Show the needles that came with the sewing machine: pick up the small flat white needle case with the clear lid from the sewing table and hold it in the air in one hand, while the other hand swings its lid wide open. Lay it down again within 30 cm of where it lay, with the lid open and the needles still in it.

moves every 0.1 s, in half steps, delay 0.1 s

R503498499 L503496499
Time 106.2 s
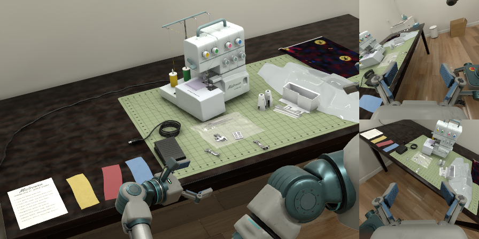C531 R604687609432551553551481584096e697715585 L492725561578520559550536421096e476729455

B503502500
B513506500
B525512500
B535518500
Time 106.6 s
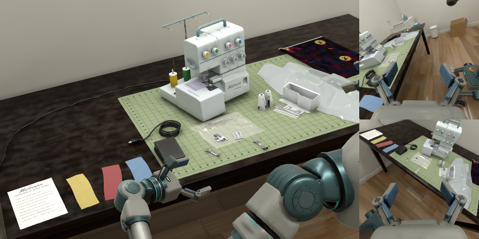C531 R602686611432551553551481584096e695715587 L490724563578520559550536421096e474729457

B544523501
B551526501
B554528500
B554527500
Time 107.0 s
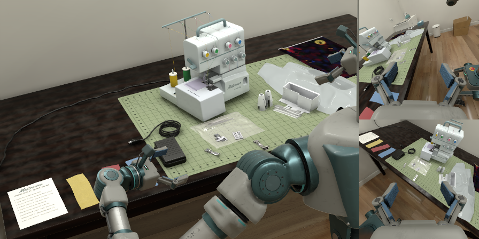C531 R586687628432551553551481584096e680715602 L474725580578520559550536421096e460729471

B551525501
B545522501
B536518500
B525512500
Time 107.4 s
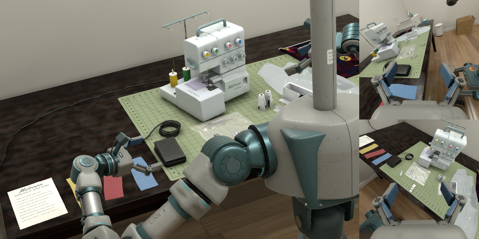C531 R568687646432552553551481584096e663715620 L456726597578520559550536421096e443729489

B513506500
hold
hold
hold
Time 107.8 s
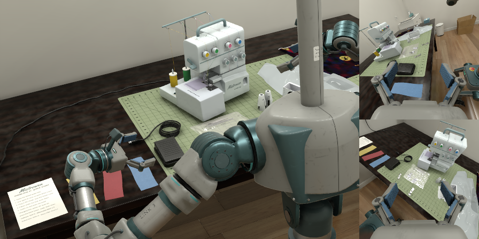C531 R565686649432551553551481584096e659715625 L453725601578520559550536421096e438729495

hold
hold
hold
hold
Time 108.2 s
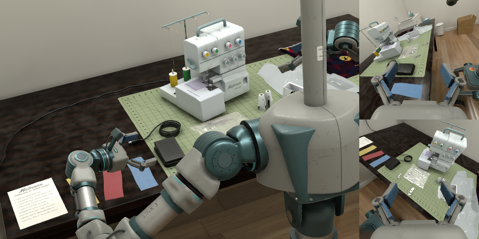C531 R565687649432551553551481584096e659715625 L454725601578520559550536421096e438729495

hold
hold
R489512515496508500460
R474526528490516498460
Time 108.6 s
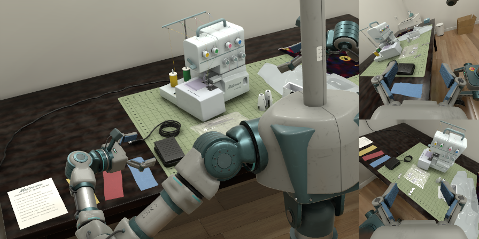C531 R565687650433551553552482584096e658715625 L453725601578520559550536421096e438729494

R462542529488520497460
R460554525486526496460
R460562515484528497465
R463566505482530496500
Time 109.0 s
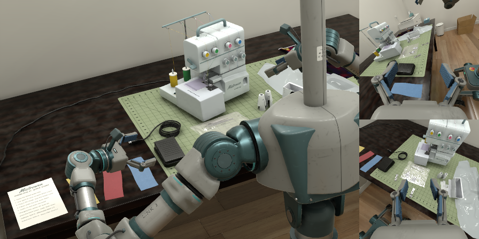C531 R556697656443559558565488575045e648718630 L453725601578520559550536421096e438729495

R464568501482530496500e450510512
R464566501484530497500e464490516
R464566507482530496500e465482519
R463564514482528496500e458480518
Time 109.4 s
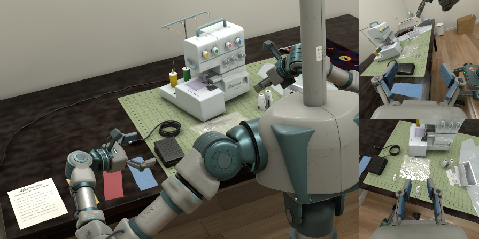C531 R548713658459568561580495560038e637720632 L453725601578520559550536421096e438729495

R460564515482528496500e454478518
R460562515484528497500e450476518
R459562516484528497500e448476518
R459564516482528496500e445476514
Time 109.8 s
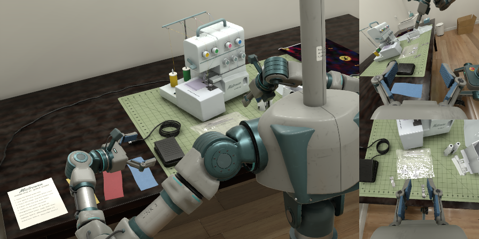C531 R539728662475577558591499541038e628715637 L453725601578520559550536421096e438729494

R461562517484526497500e446476512
R466558517486524498500e447490504
R474556519487518499500e455508497
R480550519491512500500
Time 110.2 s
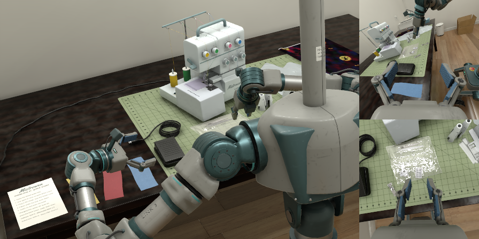C531 R530742667488584553598500522038e616711639 L453725601578520559550536421096e438729494

R489544519496506500500
R494534517
R499524513
R500516509
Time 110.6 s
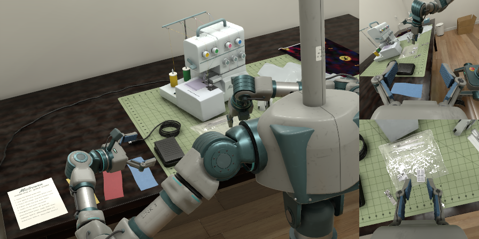C531 R528752671491586551598500517038e611714638 L453725601578520559550536421096e438729494

R503508504
hold
hold
hold
hold
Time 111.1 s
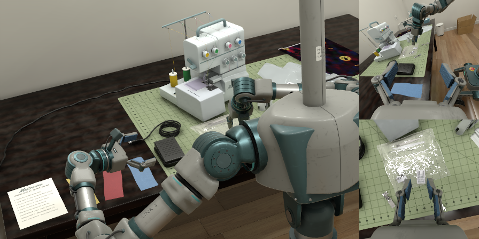C531 R528753672491586551598500518038e611715637 L453725601578520559550536421096e438729494

hold
R503494499
R504494497
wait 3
R502500505492500498500
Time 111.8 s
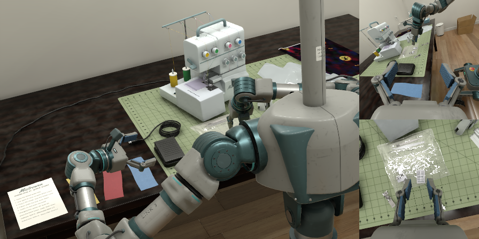C531 R528753672490586551598500518038e612715637 L453725601578520559550536421096e438729494

R502506510484500497500
R502510514476500495500
R501514516471500495500
R501514518469500495500
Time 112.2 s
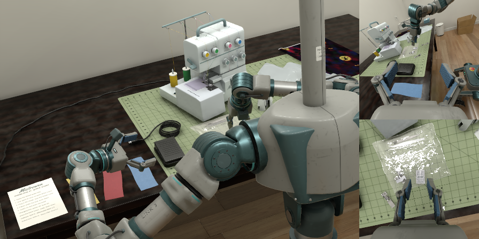C531 R528755674493591541598500518038e609714637 L453725601578520559550536421096e438729494

R502514519469500495500
R501512516471500495500
R502512514474500494500
R504510511478500496500
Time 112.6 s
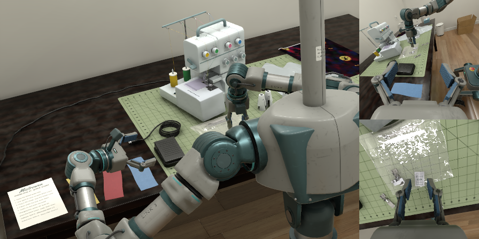C531 R528759679497598519598500517038e602712637 L453725601578520559550536421096e438729494

R503508508479500497500
R503512508484500497500
R503516508488498497500
R501516503
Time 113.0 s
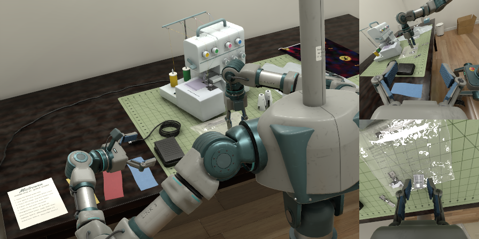C531 R528762682500600503599500517038e595710636 L453725601578520559550536421096e438729494

R503512499
R504506497
hold
hold
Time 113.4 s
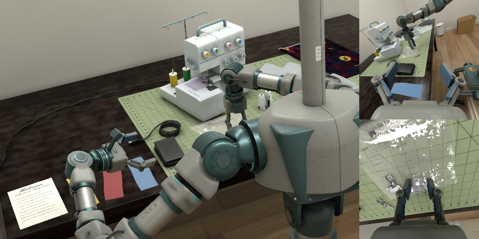C531 R528765682500600500598500518038e592710636 L453725601578520559550536421096e438729494

hold
R503498499500502500493
R503498504
R499500506499502502500
R500500504
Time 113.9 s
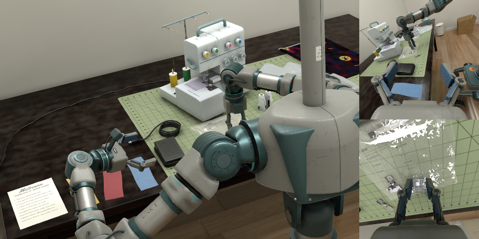C531 R527765683500600500599500517031e592710635 L453725601578520559550536421096e438729494

R502500501
R503500499
R502502496
R502502496
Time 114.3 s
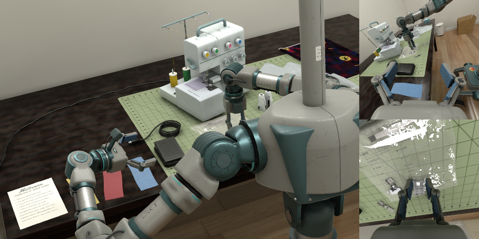C531 R527766684500600500599500517031e591710635 L453725601578520559550536421096e438729494

R503502499
R504496497
hold
R503498499
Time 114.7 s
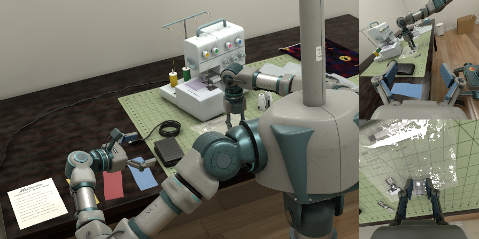C531 R527766684499600500599501517031e591710635 L453725601578520559550536421096e438729494

hold
hold
hold
R501500498
hold
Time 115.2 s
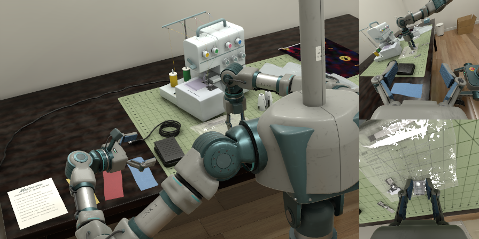C531 R527766684500600500599500517031e591710635 L453725601578520559550536421096e438729494

R504500497
hold
hold
R503500499500500500490
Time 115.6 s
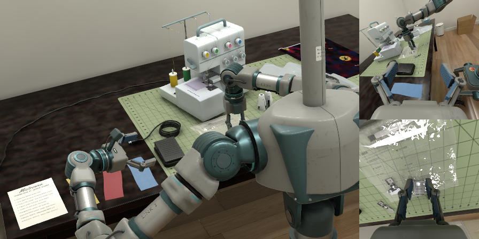C531 R527766684499600500599501517031e591710635 L453725601578520559550536421096e438729494

hold
hold
R504502497
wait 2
R504500497498500499490
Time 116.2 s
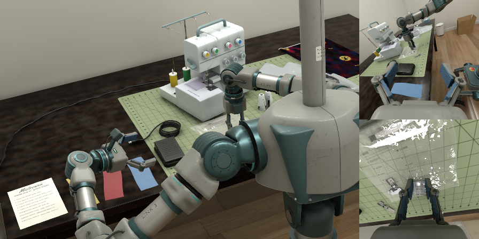C531 R527766684499600500599501517027e591710635 L453725601578520559550536421096e438729494

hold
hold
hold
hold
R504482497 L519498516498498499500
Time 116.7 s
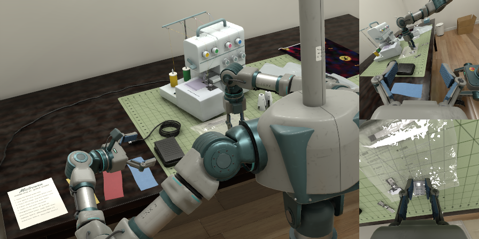C531 R527766684499600499599501517027e591710635 L453725601578520559550536421096e438729494

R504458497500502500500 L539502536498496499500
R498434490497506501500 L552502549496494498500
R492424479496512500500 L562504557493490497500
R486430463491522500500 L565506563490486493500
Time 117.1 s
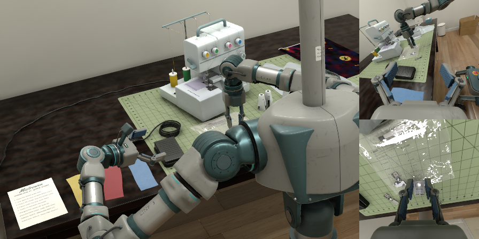C531 R526756682499600498599501513028e592707636 L462726609576521561553533422096e437729498

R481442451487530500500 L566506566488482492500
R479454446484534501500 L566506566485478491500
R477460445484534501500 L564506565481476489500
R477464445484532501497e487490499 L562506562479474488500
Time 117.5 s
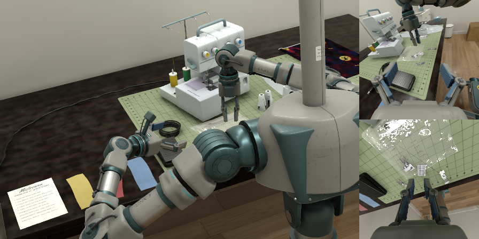C531 R522745672497599490600502491018e591704637 L476729625569523568565521427096e433728507

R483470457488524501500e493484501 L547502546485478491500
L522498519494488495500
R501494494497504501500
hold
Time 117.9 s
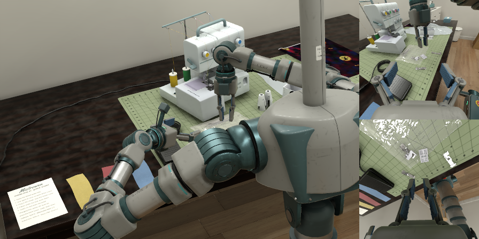C531 R518740665495599484597502477020e590702637 L483730633562525574574511434096e430724515

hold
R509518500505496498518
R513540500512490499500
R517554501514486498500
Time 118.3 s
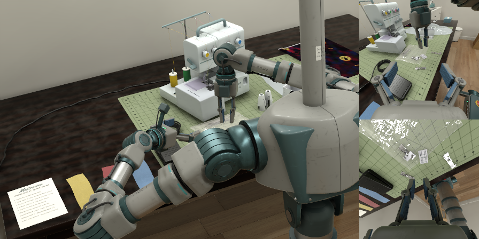C531 R519744665496599486598501478024e591703637 L483730632562525574574511434096e430724515

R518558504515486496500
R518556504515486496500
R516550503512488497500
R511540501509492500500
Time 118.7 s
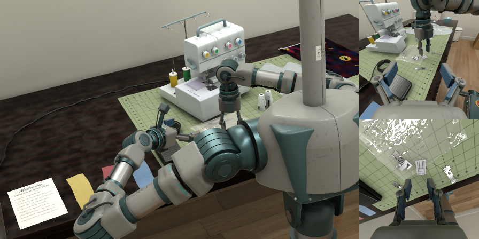C531 R522757666499600496599500489038e595709637 L483730633562525574574511434096e430724515

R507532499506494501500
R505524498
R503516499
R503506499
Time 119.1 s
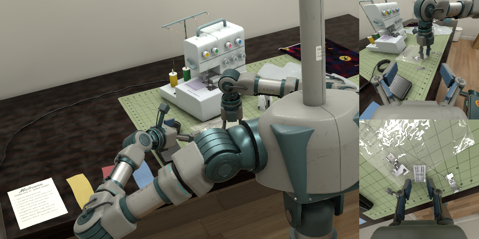C531 R523764667500600500600500493038e597713636 L483730633562525574574511434096e430724515

R504500497
hold
hold
R503496499500500500493
R503498499
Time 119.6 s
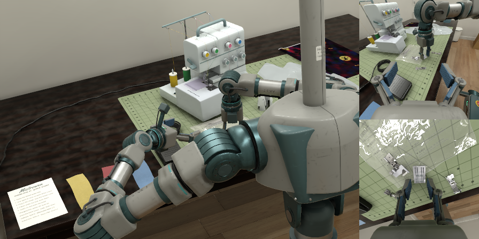C531 R523765666500600500600500492038e597713636 L483730633562525574574511434096e430724515

R504500500501498498500
R504502500
R503502499
hold
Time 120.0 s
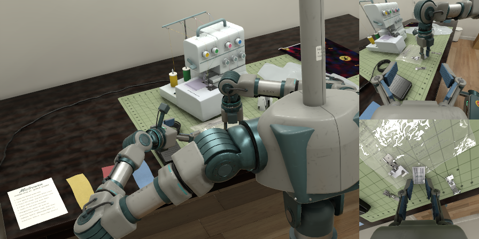C531 R524765667501600500600499493031e597713636 L483730633562525574574511434096e430724515

R503502499
R503502499
R504502497
R503498499
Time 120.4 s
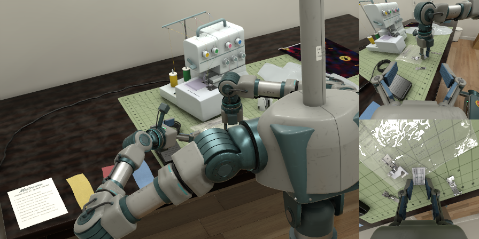C531 R524766667501600500600499493031e597713635 L483730633562525574574511434096e430724515

hold
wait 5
R502500496
hold
hold
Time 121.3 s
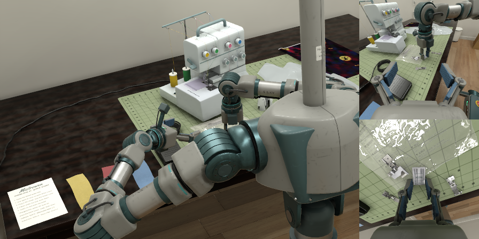C531 R524766667501600500600500493031e597714635 L483730632562525574574511434096e430724515

R503500499
hold
R503500499500500500492
hold
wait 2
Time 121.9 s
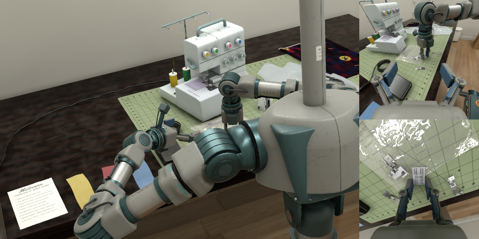C531 R524766667500600500600500493028e597714635 L483730632562525574574511434096e430724515

hold
R504500497500500500493
R504500497500500500504
hold
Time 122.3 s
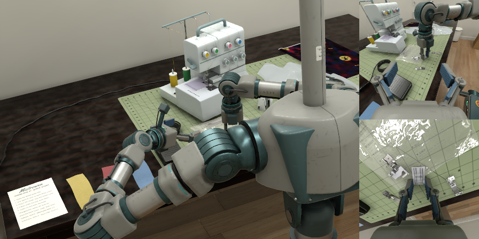C531 R524766667500600500600500493028e597714635 L483730632562525574574511434096e430724515

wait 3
R504494497
R503488493
R504488482
R506492472
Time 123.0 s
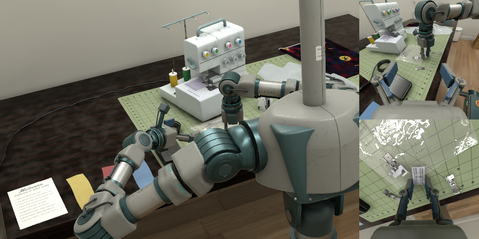C531 R524765666500600500600500493028e597713636 L483730633562525574574511434096e430724515

R508496468
R508496468
R507496470
R506496474
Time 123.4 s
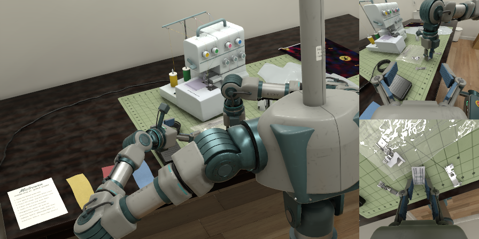C531 R525765659500600501600500493028e600715636 L483730633562525574574511434096e430724515

R505500480
R505504485
R502504490
R502502496
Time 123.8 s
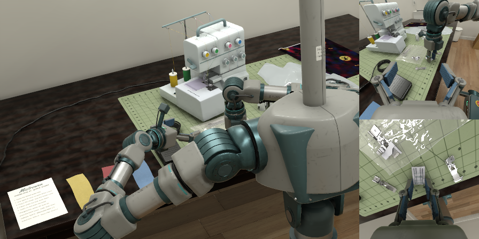C531 R526766655501600500600499493028e602717635 L483730633562525574574511434096e430724515

hold
R503500499
R503498499
hold
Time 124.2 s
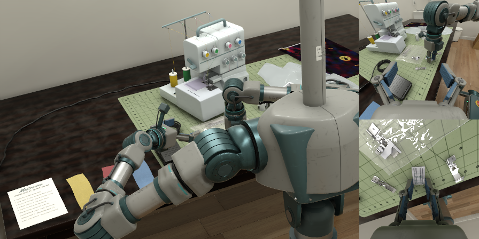C531 R526767655501600500600499493028e602717635 L483730633562525574574511434096e430724515

R501496498500500500510
R501496498500500500506
hold
hold
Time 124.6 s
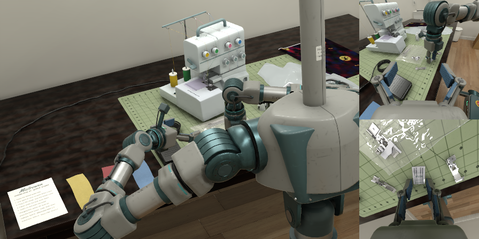C531 R525767655501600500600499493034e602717635 L483730633562525574574511434096e430724515

R504498502
R503496508
R503494517
R503494526
R505498533
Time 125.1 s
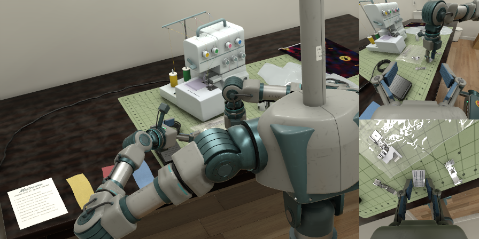C531 R526766658501600500600499493034e602716635 L483730633562525574574511434096e430724515

R504498529
R504496520
R502496510
hold
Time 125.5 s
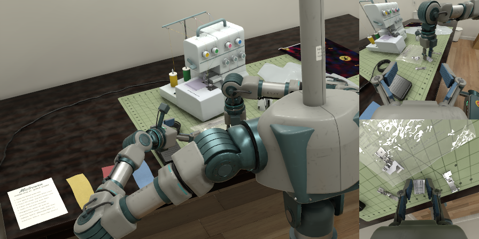C531 R526766664501600500600499493034e600715636 L483730633562525574574511434096e430724515

hold
hold
R503498499500500500497
R503500499
R503500499
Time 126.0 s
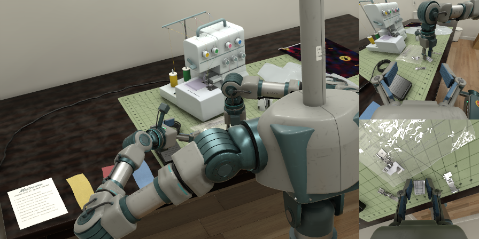C531 R526766664501600500600499493032e600714636 L483730633562525574574511434096e430724515

R503502499
R503504499
R503496499
hold
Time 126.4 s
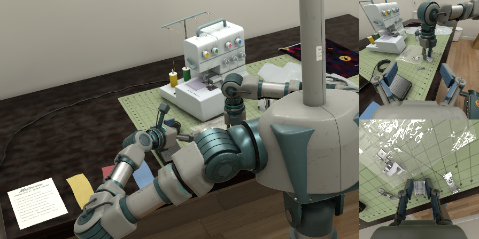C531 R526767664500600500600500493031e600715636 L483730632562525574574511434096e430724515

hold
hold
hold
hold
R503500499
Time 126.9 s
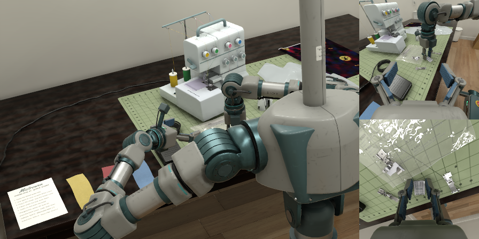C531 R526766664501600500600499493031e600714636 L483730633562525574574511434096e430724515

hold
R504500497
hold
hold
R503500499500500500489
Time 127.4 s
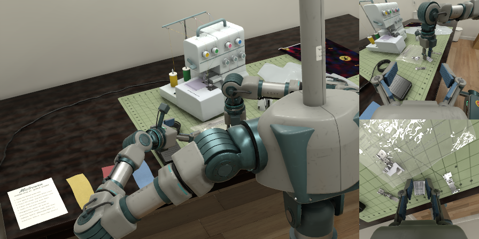C531 R526767664500600500600500493031e600715636 L483730633562525574574511434096e430724515

hold
hold
hold
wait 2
R504500497500500500490
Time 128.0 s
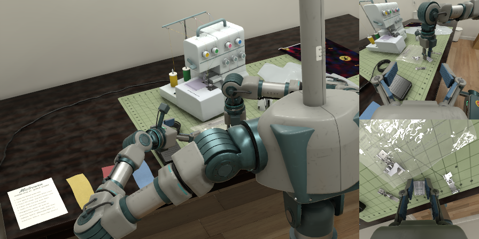C531 R526767664500600500600500493028e600715636 L483730632562525574574511434096e430724515

hold
hold
R503500499
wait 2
R503482499 L506498516498496499500
R503462499 L508498535495492497500
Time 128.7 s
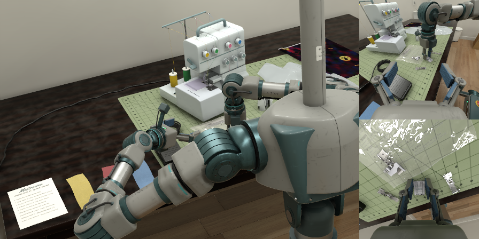C531 R526767664500600500600500494027e600715636 L483730632562525574574511434096e430724515

R497440501497504501500 L510498549491490496500
R489428504493510501500 L511500556492488494500
R477426507488516501500 L514500560492486494500
R466430511486522502500 L514502560489486495500
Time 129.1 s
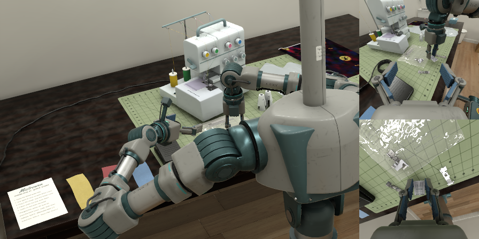C531 R525755665500600498599500490027e599709637 L485730643558527577579505439096e431727525

R464440512483526503500 L513504557491490496500
R466450511483526503500 L515506549495492497500
R469458510487522505500 L516506541496494498500
R472464509489520504500 L515506534498496499500
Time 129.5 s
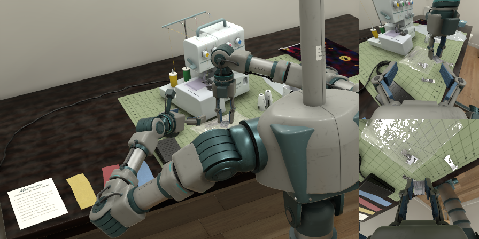C531 R517742668496599486596500472027e587701636 L488732655553530579584498445096e436733538

R478470505490516502500 L513508528
R483474503493512501500 L514508522
R490480502495510502500 L511504514
R493484501496508503500 L507502510
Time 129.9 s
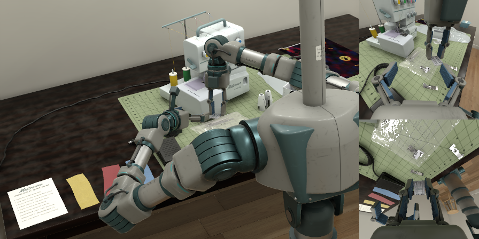C531 R511736670492597478592499460027e579694634 L491734662552530580584497446096e440736544

hold
hold
L503496499
hold
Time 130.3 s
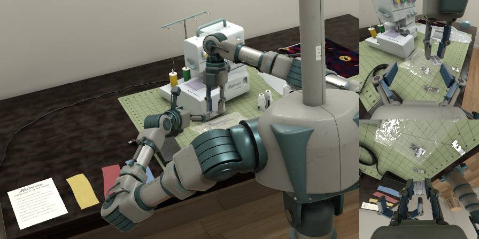C531 R509734671490597477590499457027e577693633 L491735664552530580584497447096e441736546

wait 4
R506496496 L505494498
L506492496
hold
hold
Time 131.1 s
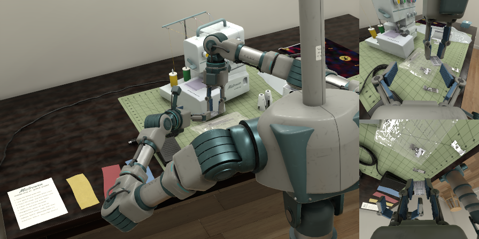C531 R510734671490597477590499457027e577693634 L492734664552530580584497447096e441736546

hold
L502498501498498499500
R504496497 L504500502499494497500
L504500502500494496500
L503500504
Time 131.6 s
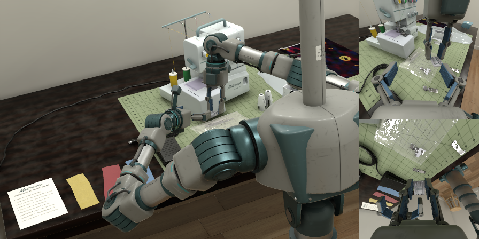C531 R510734671490597477590499457027e577693633 L492734664550530581585496448096e441737546

L503500504
L505500504
L506498505
L506498505
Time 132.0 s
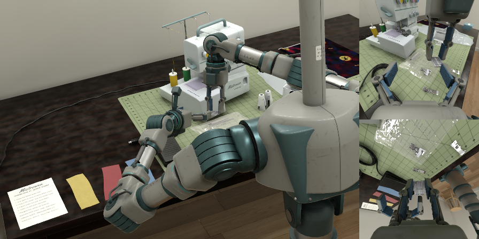C531 R510734671490597477590499457027e577693633 L492735665550530581586495449096e442738546

L505498504
L505498504
L505498503
L507498503
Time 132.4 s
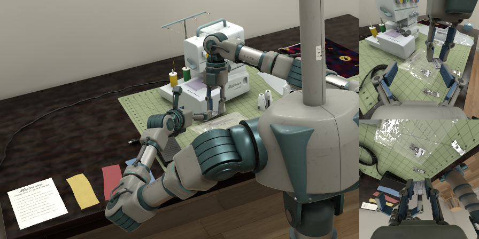C531 R510734671490597477590499457027e577693633 L492736667550530581586495449096e443738548

L506498505
L502496496
R503496495
hold
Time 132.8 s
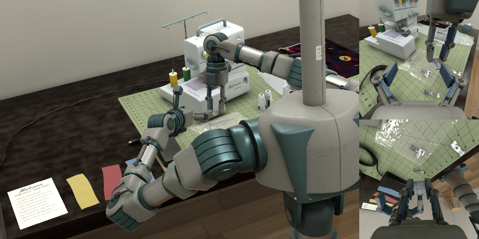C531 R510734671490597477590499457027e577693633 L493736667550530581586495449096e443738548

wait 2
L503496499
hold
L505496503
L508496506
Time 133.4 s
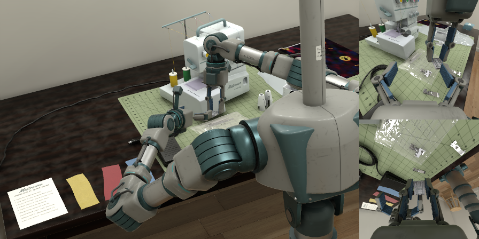C531 R510734671490597477590499457027e577693633 L493736667550530581586495449096e443738548

L507490508
L506486507
L506482507
L506482507
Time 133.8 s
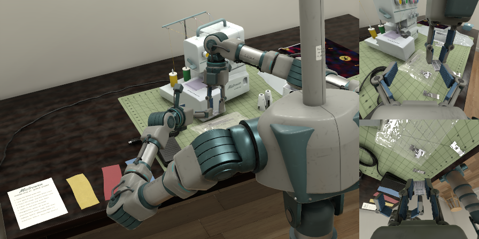C531 R510734671490597477590499457028e577693634 L493734668550530581586495449096e444738549

L507480510
L508480512
L508484512
L508488512e518508519
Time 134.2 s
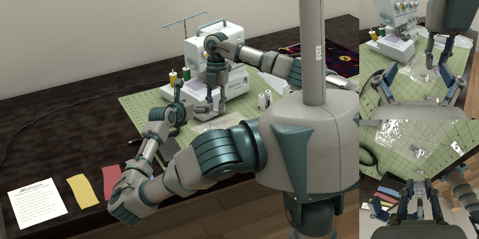C531 R510734671490597477590499457028e577693633 L494731670550530581586495449096e444737552

L509490513e524514520
L509492513e524512520
L511494518502500501500e521510521
L511498523504500500500e519506522
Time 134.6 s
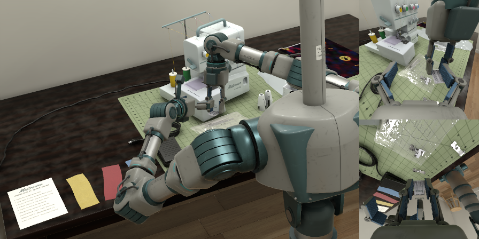C531 R510734671490597477590499457027e577693633 L495729673551529581586494449096e448739555

L513502524505498498500
L515504525
L516506523503498499500
L513508524504500500500
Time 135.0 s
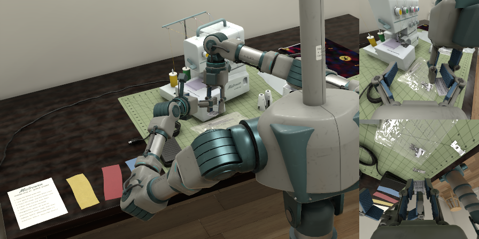C531 R510734671490597477590499457027e577693633 L498730679551527582586495449096e451740560

L512510521503500499500
L510512516
L510510511
L507508508
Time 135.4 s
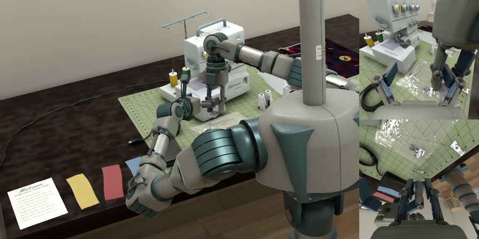C531 R510734671490597477590499457027e577693633 L500733683551525582586494449096e455741563

hold
hold
hold
L495488478
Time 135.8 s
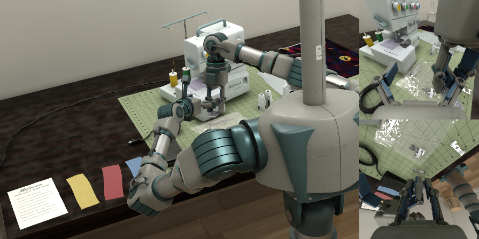C531 R510734671490597477590499457027e577693633 L500734684551525582586495449096e456741563

L483478457
L472470441
R506498496 L468468432499500502500
R514508493503494499500 L456474438489502508500e448470460
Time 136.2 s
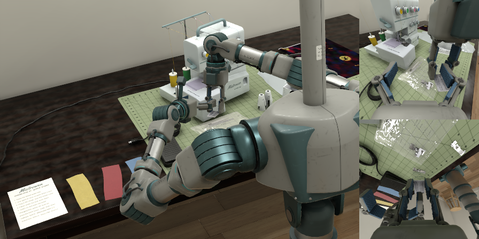C531 R510734671490597477590499457027e577693633 L496730674550525583586495449096e451741557

R522520490504488500500 L446480446479502512500e442452473
R532534488506482501500 L441484455474502514500
R541542488507476499500 L442488458473502516500
R547548484508472497500 L447490462475502515500
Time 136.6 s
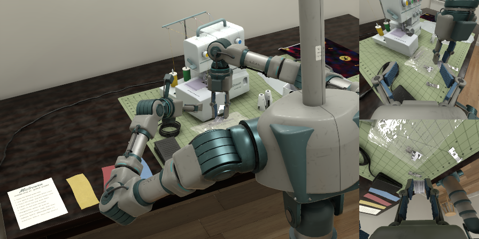C531 R515740669493598481594500467027e583698635 L484727663548542577586495449096e440733549

R548554483510472498500 L452488466478502514500
R543556484509474500500 L459490470481502513500
R536554488507478499500 L464492472484502510500
R527552490504484500500 L471492478486502507500
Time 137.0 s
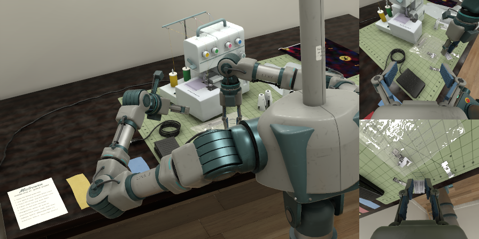C531 R524753666498599487599500487027e595707637 L473725656544557569586495449096e433724546

R515548492503490499500 L479492484489502506500
R508540497 L489494490
R503532499
R501518498 L501498498499500502500
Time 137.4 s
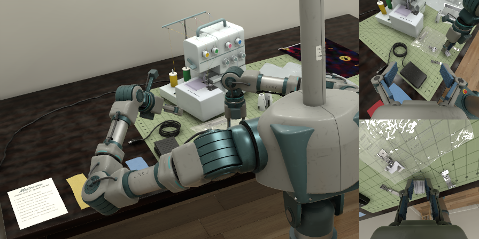C531 R526764665500599488600500493027e598712636 L469724653543563565586495449096e431721545

R504508497
R504504497
hold
L503496499
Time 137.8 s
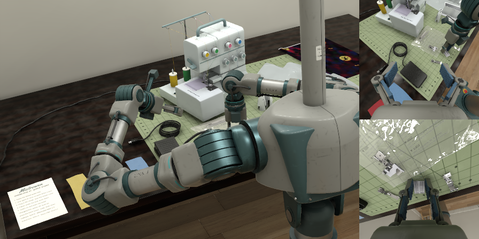C531 R526766665499599489600500493027e598714636 L469725653542563565586495449096e431721546

R503500499
hold
hold
R503498499
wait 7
R503498499500500500510
R503498499500500500509
hold
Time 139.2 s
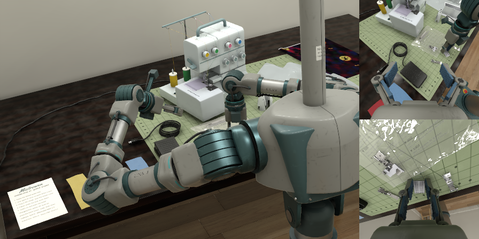C531 R526766665499599488600500493033e598714636 L469725653542563565586495449096e431721546

R501498498
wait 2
R504494497
R504472497
R504448497502500501500
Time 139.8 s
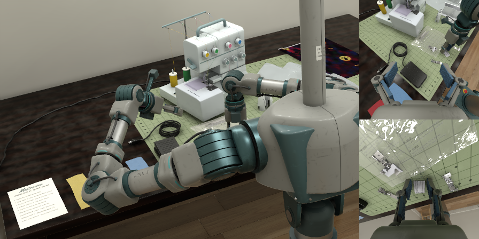C531 R526766665499599488600500493036e598714636 L469725653542563565586495449096e431721546

R505438489512500503500
R508438482524500505500
R511448476531500505500
R512458475532502506500
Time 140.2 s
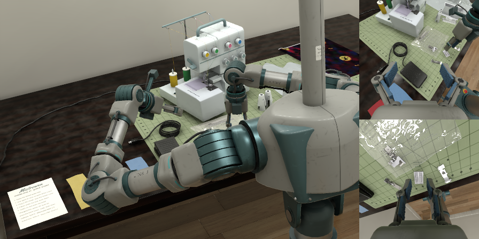C531 R527754662497600498600502493036e603710638 L469725653543563565586495449096e431721546

R512460475534502507500
R511460472533500509500
R510464474532500508500
R511466476528500506500
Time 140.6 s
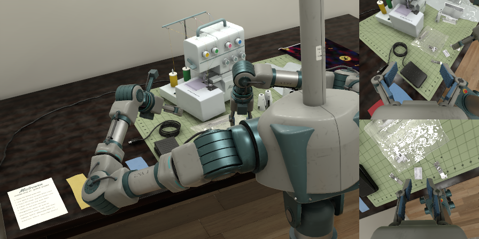C531 R529746656492597524599510494036e611708640 L469725653543563565586495449096e431721546

R507470479524500505500
R507474481521500503500
R507480485516500503500
R505484489514500504500e503486504
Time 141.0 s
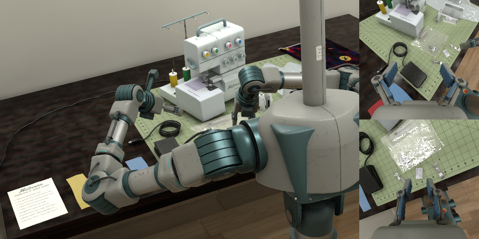C531 R531740652488590542599514497036e614707640 L469725653543563565586495449096e431721546

R503488493e500484504
hold
R503498499
hold
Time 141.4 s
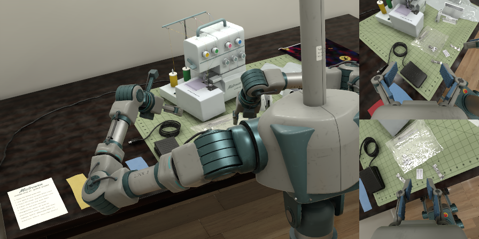C531 R531738650487587547599516498036e614704641 L469725653542563565586495449096e431721546

hold
hold
hold
hold
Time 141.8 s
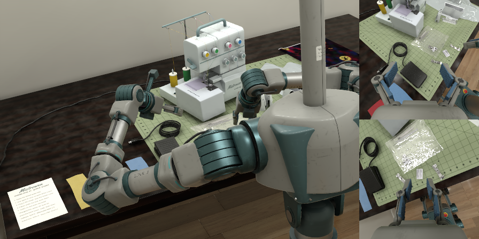C531 R531738650487587547599516498036e615704641 L469725653542563565586495449096e431721546

R501498498
hold
R503498499
hold
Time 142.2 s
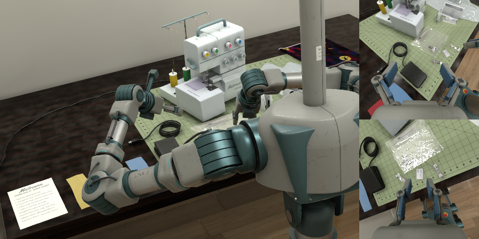C531 R531738650487587547599516498036e614704641 L469725653542563565586495449096e431721546

done
